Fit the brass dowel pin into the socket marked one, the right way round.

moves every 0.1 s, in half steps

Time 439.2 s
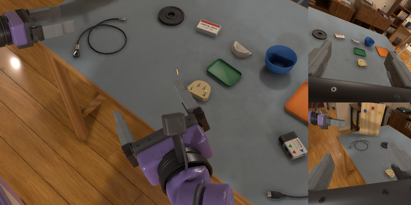C556 R500620334466524591589476539094e547610205 L449650414586518548552468421094e337655336

hold
R500504500 L500504500
R500514500e500514500 L500514500e500514500
R500530500e500530500 L500530500e500530500
R500546500e500546500 L500546500e500546500
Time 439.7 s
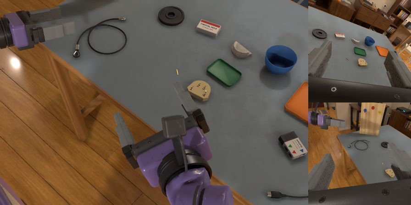C556 R500621334466524591589476539094e547612205 L449651414586518548552468420094e337657336

R500560500e500552500 L500560500e500554498
R500562500e500552500 L500562500e500556498
R500560500e500552500 L500560500e500554498
R500554500e500552500 L500554500e500552500
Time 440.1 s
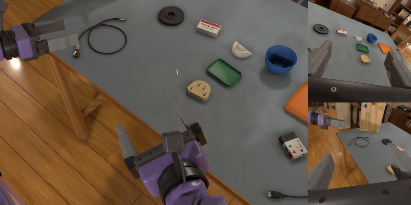C556 R500632334466524591589476539094e547620205 L449662414586518548552468421094e337666336

R500552500e500552500 L500552500e500552500
R500552500e500552500 L500552500e500552500
R500552500e500552500 L500550500e500552500
R500550500e500552500 L500550500e500552500
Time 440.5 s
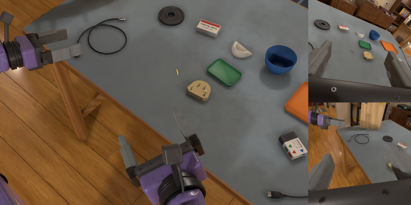C556 R500640334466524591589476539094e547629205 L449670414586518548552468421094e337674336

R500550500e500552500 L500550500e500552500
R500550500e500552500 L500552500e500552500
R500552500e500552500 L500552500e500552500
R500546500e500552500 L500546500e500552500
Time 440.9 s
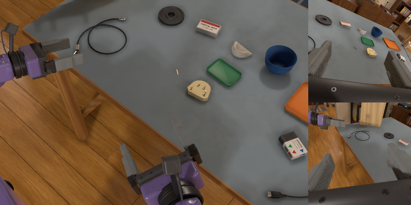C556 R500649334466524591589476539094e547638205 L449679414586518548552468421094e337683336

R500536500e500548500 L500534500e500546502
Re500532500 L500518498
hold
hold
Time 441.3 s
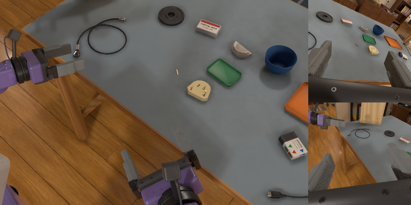C556 R500653334466524591589476539094e547644205 L449683414586518548552468421094e337689336

hold
hold
R500504504498502502500 L508506503505500508500
R499510510497506506500 L519510508511502515493
R500518520493512513500 L533518515519502530500
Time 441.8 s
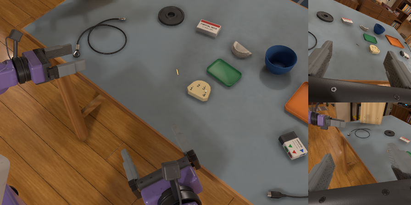C556 R500653334467525591589476539094e547643206 L449684414585519549552470420091e337687338

R501524530492516519500e466434519 L544524520526504540500
R499532536488518523495e479450534 L552528523531506551493
R500538542486522527500e513492555 L558532525535510557500
R502542548487526533492e538530571 L565534526538514561493
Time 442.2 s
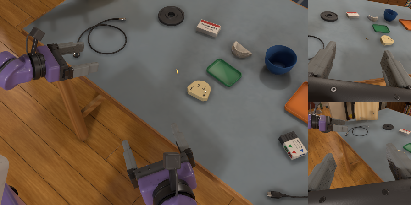C556 R500658339472526592594487532089e543635211 L456688417581532550554495416080e340680351

R505548560488534541500 L573538530540518569500
R504554572486542549500 L581542535541524579493
R503562582487546555500 L588546538542530587500
R502566586489550557495 L590548538540538589492
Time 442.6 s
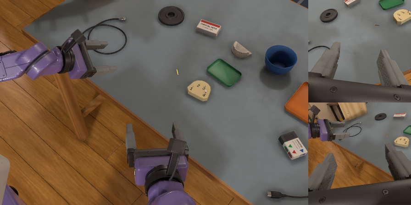C556 R500667351486529594598516510086e551643228 L470695423568553551534539414066e353675372

R502570586491550559500 L592550538536544589500
R501570584493550559497 L592548536532550590493
R501570584497550558500 L591546534528554590500
R501570584499552558497 L591544534524558588493
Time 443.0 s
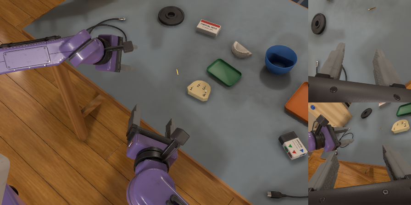C556 R501679366502532595586548482078e552652249 L486703430548573548485561422051e377676390

R501572584501552558500 L589546534518562587500
R499572582505552558497 L589544534512564585493
R501570580507552554500 L587542534505568584500
R501568576511550551500 L589542534499572582495
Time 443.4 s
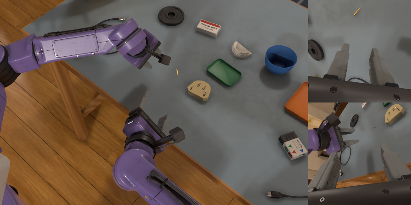C556 R501691380519533592557573462072e547663267 L501711435524588541432546443037e406673396

R502560568510544545500 L583538533495570577500
R501552556512538539500 L577534529492566567500
R502538542509528529500 L562522523490554551500
R500526528506520520497 L544514516491540537500
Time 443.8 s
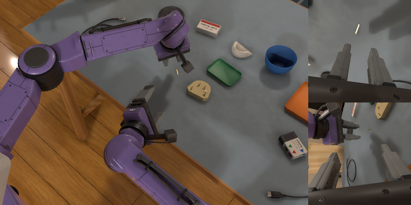C556 R501700390532534588528586457072e539672279 L514718440501595532404510474032e436668389

R499514516503512510497 L525506510494524521500
R499508508 L511502507499512510497
L503500506500504502497
hold
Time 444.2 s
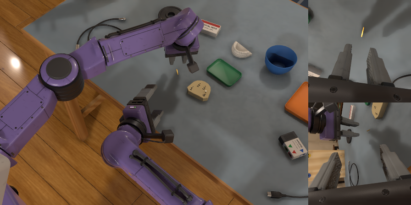C556 R501701392535534587522587457069e537674282 L517719441495595530401500484029e447669384

hold
hold
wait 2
L500512500500500500491
L498526500500498502485
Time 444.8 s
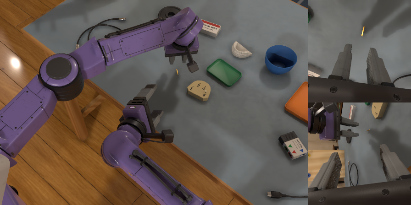C556 R501702392535534587522587457069e537674282 L517719442495595530401500484029e447669384

L498542498
L498548500
L500544500502500500500
L500534500
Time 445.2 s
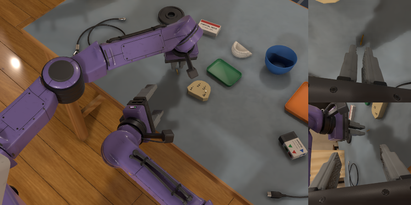C556 R501702392535534587522587457069e537674282 L517726442494595530401499483014e447672384

L500518500
hold
hold
hold
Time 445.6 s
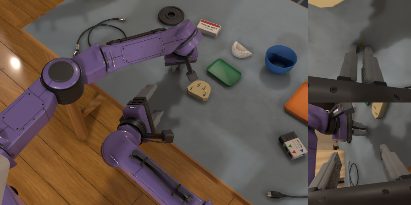C556 R501702392535534587522587457069e537674282 L517728442495595531401500483014e446673384

L500504498498500500486
hold
hold
L498508502
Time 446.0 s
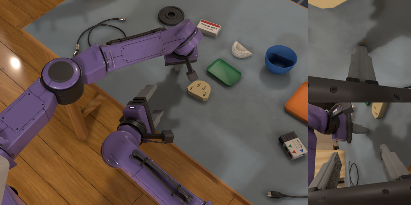C556 R501701392535534587522587457069e537674282 L517728441495595531401500483000e446673384

hold
hold
L498494502500500502510
L498480502500500502530
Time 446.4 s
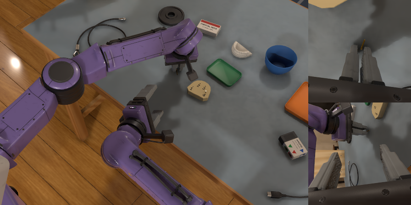C556 R501702392535534587522587457069e537674282 L517727441494595530401500483025e447673384

L498466502
L500458500
L500468498
L500484498
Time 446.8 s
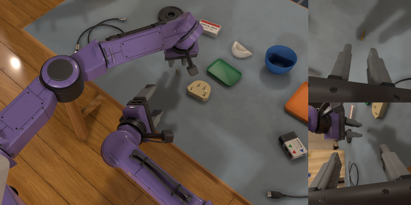C556 R501701392535534587522587457069e537674282 L517722442494595531401500483030e447670384

hold
hold
hold
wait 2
L500508500494504499491
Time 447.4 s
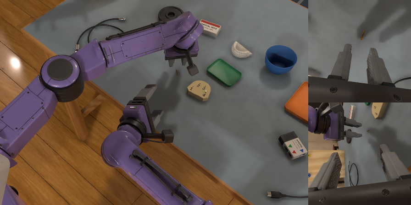C556 R501702392535534587522587457069e537674282 L517721441494595531401499483030e447670384

L500516500488510497484
L500528500484512495500
L500536500484512495500
L500538500
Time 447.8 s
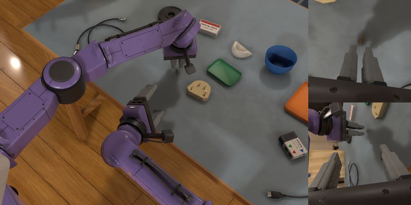C556 R501702392535534587522587457069e537674282 L517725442497597523401500488014e448672383

L500530500494504499500
L500518500
hold
hold
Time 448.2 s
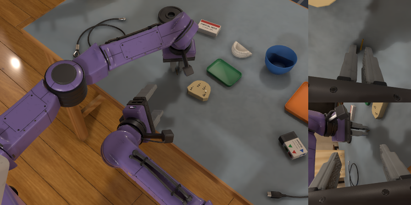C556 R501701392535534587522587457069e537674282 L517728442499598521400501490014e448674383

hold
L500506500500500500486
hold
hold
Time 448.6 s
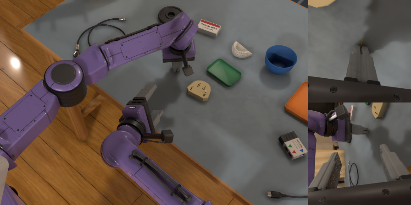C556 R501701392535534587522587457069e537674282 L517728441498598521400500490001e448674383

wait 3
R502500500500500502500 L502492500
R502500500500502502497 L502476500500496500500
R502500500500502504500 L501452494498480496500
R500500500502504504500 L499434484495460492500
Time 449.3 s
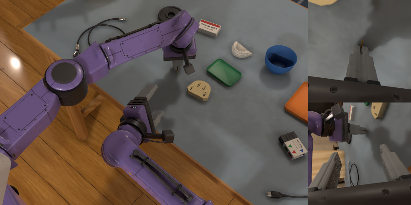C556 R502702392535535587521588457069e537674282 L517726441498598521401501488001e449672383

L498438472491432487500
R500500500502504504500 L497452464487410485500
R500500500502504504496 L498472458485394485500e492496503
R502500500503506506491 L500482456485388485500
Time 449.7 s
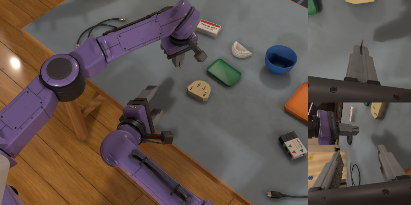C556 R502701392536534587518589457062e537674282 L517717436498599514416506446001e448668383

R502500500503508508500 L500486456485388487500
R502500500503508508495 L500486456485388491500
R502500500503510510500 L498486456485388493500
R502500500505510510493 L498488456484386497500
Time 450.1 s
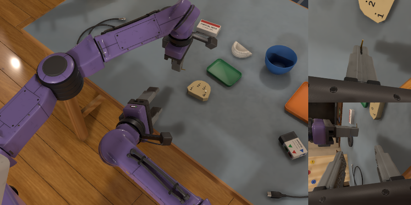C556 R502702392539534586512590458052e536675283 L517714429499600504467503406001e446668384

R502500500505512512500 L498488456484386499500
R502500500507512511493 L498488456484386501500
R502500500507514513500 L500488456484388505500
R502500500507514513493 L500488456485388507500
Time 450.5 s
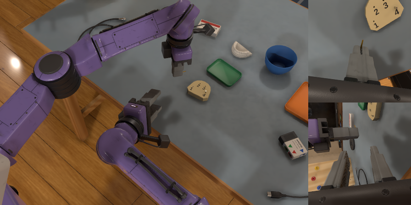C556 R502702392542534584503592461038e535676284 L516712422499600494531495405001e444669386

R504500500507516515500 L500488456483388512500
R504502502507516515493 L498488456483388514500
R504502504507516513500 L498488456483388518500
R507502505507514513495 L498488456484388520500e496514504
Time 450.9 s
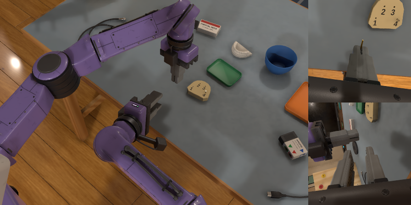C556 R503702392546534582493593465024e533677285 L516711415499599485577491437001e443669386

R507504507507512511500 L500486456484388522500e498514504
R509504509507512509500 L500486456484390524500e496516504
R509506513505508508500 L498486456484390527500e498514504
R509506513 L498488456485392529500
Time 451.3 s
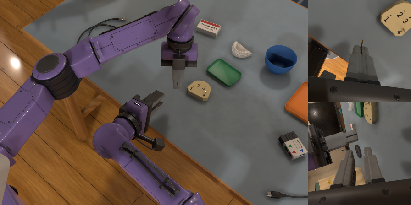C556 R504703394550534579484594469019e531678287 L516708407499597475600502504001e442672387

R511506513502502502500 L498488456483392534500
R509506513 L500488456483394534500
R509506511 L500486458483402534500
R505504510 L499488462487412531500
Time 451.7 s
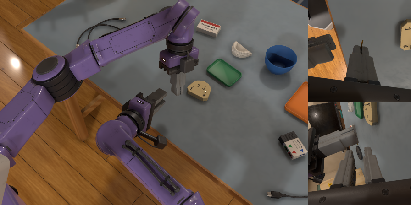C556 R506704396551534579483594470019e530680287 L516706400500594466578522559001e441675387

R503502506 L500490472488434525500
R503502506 L498494480492454519500
L499496490495476510500
R502502504
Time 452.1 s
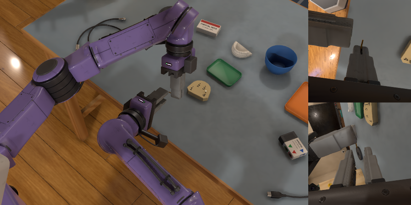C556 R506704398551534579483594471019e530680288 L516705396500592461552534579001e441677388

R502500502
hold
hold
R505502508500500500497
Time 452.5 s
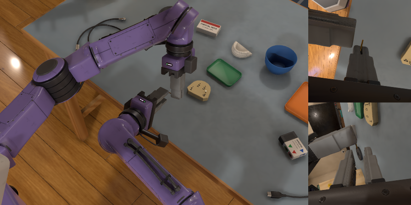C556 R507704398551534579483594471019e530680288 L516705396500592460551534579001e441677388

R509502513498500500500
R514504521498500498497
R514502521
R511502515
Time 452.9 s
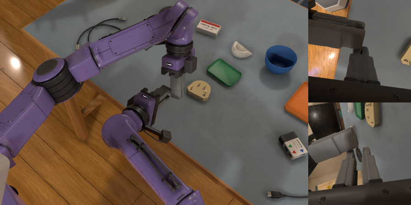C556 R509705401551534579484594470014e528681288 L516705396500592460551534579001e441677388

R505500508500498500486
hold
L500500498500500500516
hold
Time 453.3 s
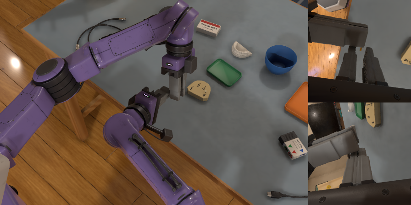C556 R509705402551534579484594469000e528681289 L516705396500592461551534579017e441677388

L500500500
hold
R500500498500500498500
R500502498495498494500
R500504498493496487500 L500498500
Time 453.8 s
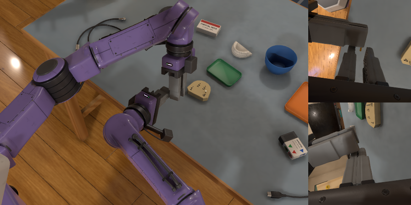C556 R509705401551534579486594468000e528681289 L516705396500592461551534579017e441676388

R500506498484490475500 L500496502
R500510496477484462500 L500494502
R499514492467478449500 L500490502
R501516490462474439500 L500488502
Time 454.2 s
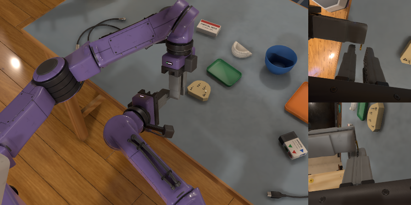C556 R509706401551534579505590458000e528678289 L516704397500592461551534579017e441676387

R505518488456470432500e502452498 L502486502498498496500
R507518487453468428500e498444498 L504488502495496494500
R511516487451466424500e498442496 L506490501495496492500
R513514487451466424500e496448496 L506490501495496492500
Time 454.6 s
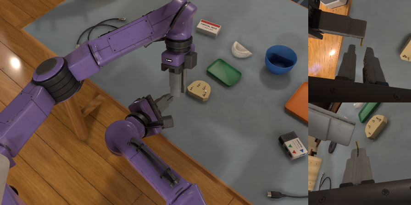C556 R510710399551534579552561440000e528670288 L517702397503591459551534579017e441676388

R515510487453468426500 L506490499495496492500
R515508487456470430500 L506492499
R515506487460474437500 L504494500497498494500
R511504489465478447500 L502496500498498496500
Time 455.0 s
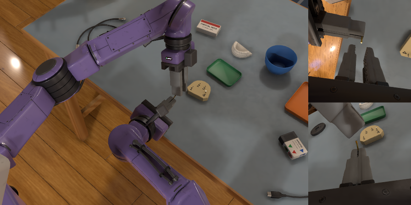C556 R513711397551534579579519441000e527662288 L518701397507590457551534579017e441676388

R509502491474482460500 L502496500498498496500
R508500495481488472500
hold
R504500498495498492500
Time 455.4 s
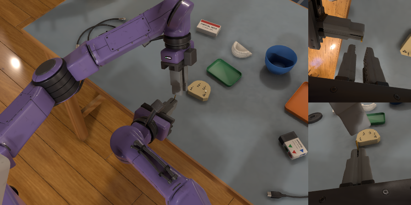C556 R514711396551534579584500446000e526658287 L518700397508589456550534579017e440677388

hold
R500500500
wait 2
L500504498498500496500e492504505
L498510496495498492500e483514510
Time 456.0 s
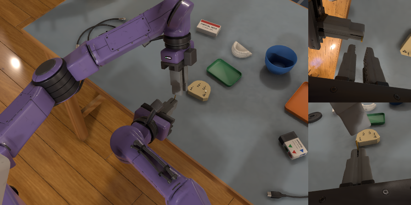C556 R514711396551534579584500446000e526658287 L518700397509589456550534579017e440677388

L497518494493498489500
L495520494491496487500
L495520494491496487500
L495516494491496489500e471528509
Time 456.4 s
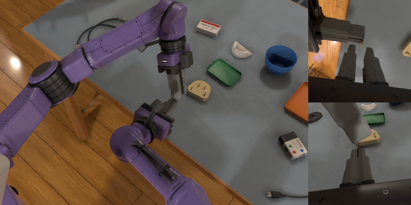C556 R514711396551534579584500446000e526658287 L517703396515586452551534579017e436682390

L498512496495498492500
L498506498497500494482
L500502498
hold
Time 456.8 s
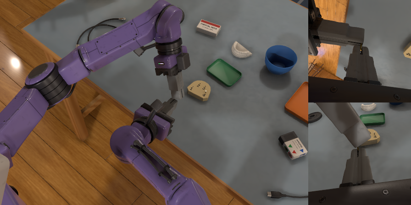C556 R514711396551534579584500446000e526658287 L517705396519585450552534578002e433684391

hold
R500500500500500500518
hold
hold
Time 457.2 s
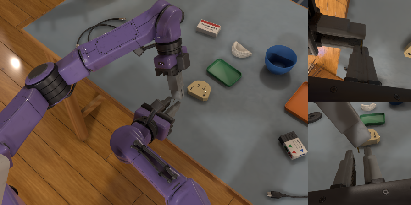C556 R514711396551534579584500446018e526658287 L517705395519585450552534578001e433684391

hold
R500498498500500500510 L500500502
R497498494 L505502510504496500500
R495496492500500500516 L514506521508490499500
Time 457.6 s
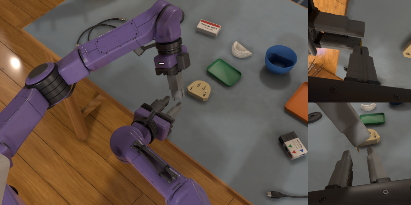C556 R514711396551534579584500446028e526658287 L517705396519585451552534578001e433684391

R493494489 L528514542516482499500
R491494487500500500515 L540522563522472496500
R491494485 L556530587529462491500
R491494485500500500511 L563536603535454489500e523498492
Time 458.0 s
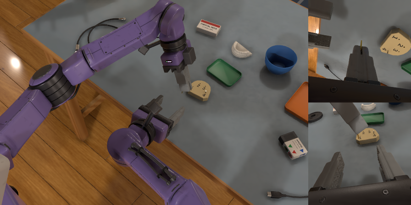C556 R512710393551534579584500446070e527656287 L524709407529589466539522590001e436684389

R491494487 L561542597535452487500e511510493
R493494489 L547546580533454487500e494518501
R495496490 L528544550525464488500e478528506
L514536527519476490500e474530506
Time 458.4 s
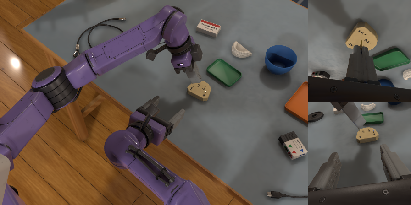C556 R511709391551534579584500446070e527655286 L532716419540591490517504598001e437686389

L505522510
R500500500 L502510502506494497500
R500500500
L500500500
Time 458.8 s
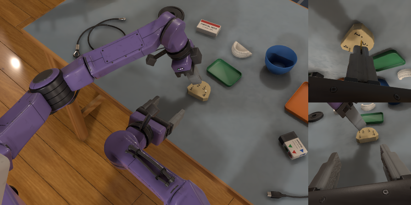C556 R511709391551534579584500446070e527655286 L532718420542591494513500599001e435689389

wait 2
L500504500
L500506500
L500508500
L498508498
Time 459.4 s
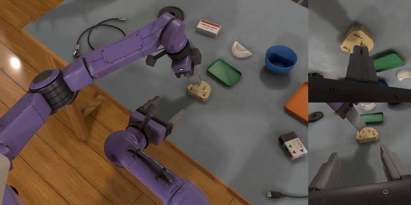C556 R511709391551534579584500446070e527655286 L532719420542591494513500599001e435689389

L498508498
L500508498
L500508500
L500508500
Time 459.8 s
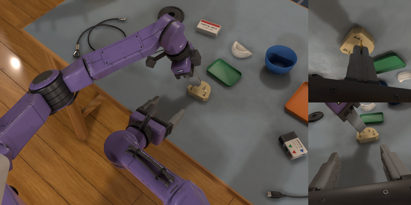C556 R511709391551534579584500446070e527655286 L532720420542591494513500599001e434690389

hold
hold
hold
hold
L500504500
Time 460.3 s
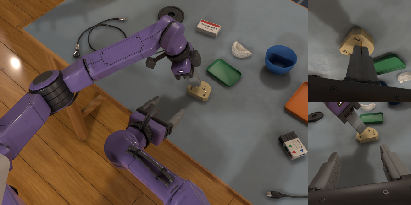C556 R511709391551534579584500446070e527655286 L532721420542591494513500599001e434690389

L500510500
L500514500
L500514500
L500514500
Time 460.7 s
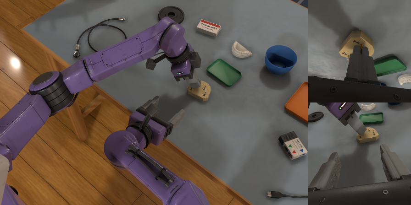C556 R511709391551534579584500446070e527655286 L532723420542591495513500599001e434691389

L500512500
L500508500
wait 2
L500504500
L500502500
L500498500
hold
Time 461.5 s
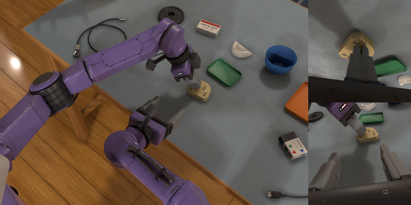C556 R511709391551534579584500446070e527655286 L532723420542591494513500599001e434691389

L500496500
hold
hold
hold
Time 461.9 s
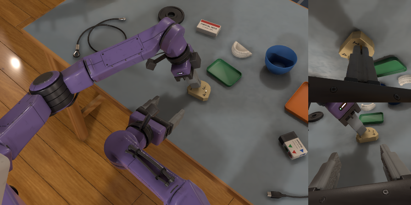C556 R511709391551534579584500446070e527655286 L532723420542591494513500599001e434691389

hold
L500496498
hold
hold
L500498500
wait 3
L500502500
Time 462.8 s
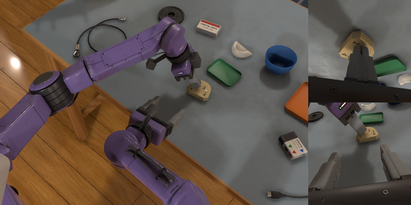C556 R511709391551534579584500446070e527655286 L532722420542591494513500599001e434691389

L500504500500500500514
hold
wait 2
L500498498
L500490500
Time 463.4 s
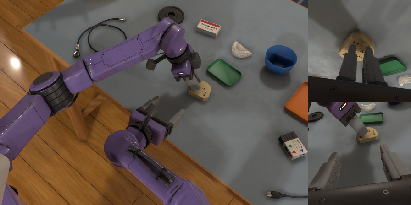C556 R511709391551534579584500446070e527655286 L532723420542591494513500599015e434691389

L498478498500500500509
L494456497
L489438491500500500519
L480426484
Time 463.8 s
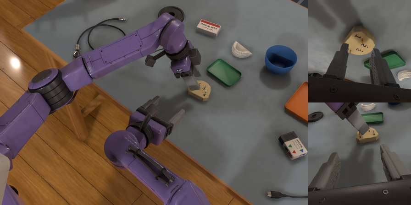C556 R511709391551534579584500446070e527655286 L531719419542591494513500599039e434688390

L476426478500500500507
L476440480
L483458485
L491478493
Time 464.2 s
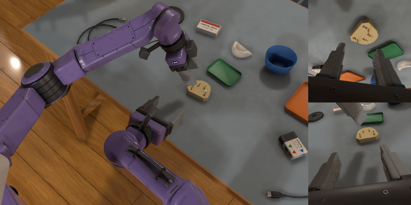C556 R511709391551534579584500446070e527655286 L527706416542591495513500599050e430685392

hold
hold
L500500498
hold
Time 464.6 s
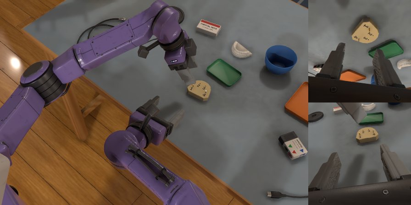C556 R511709391551534579584500446070e527655286 L527705416542591494513500599050e430684392

hold
hold
hold
hold
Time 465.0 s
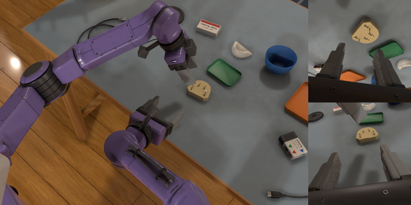C556 R511709391551534579584500446070e527655286 L527705416542591494513500599050e430684392

hold
hold
hold
hold
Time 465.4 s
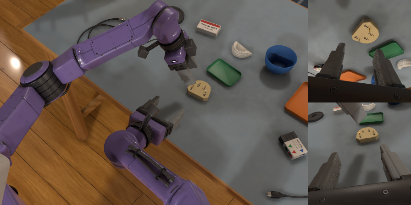C556 R511709391551534579584500446070e527655286 L527705416542591494513500599050e430684392

done
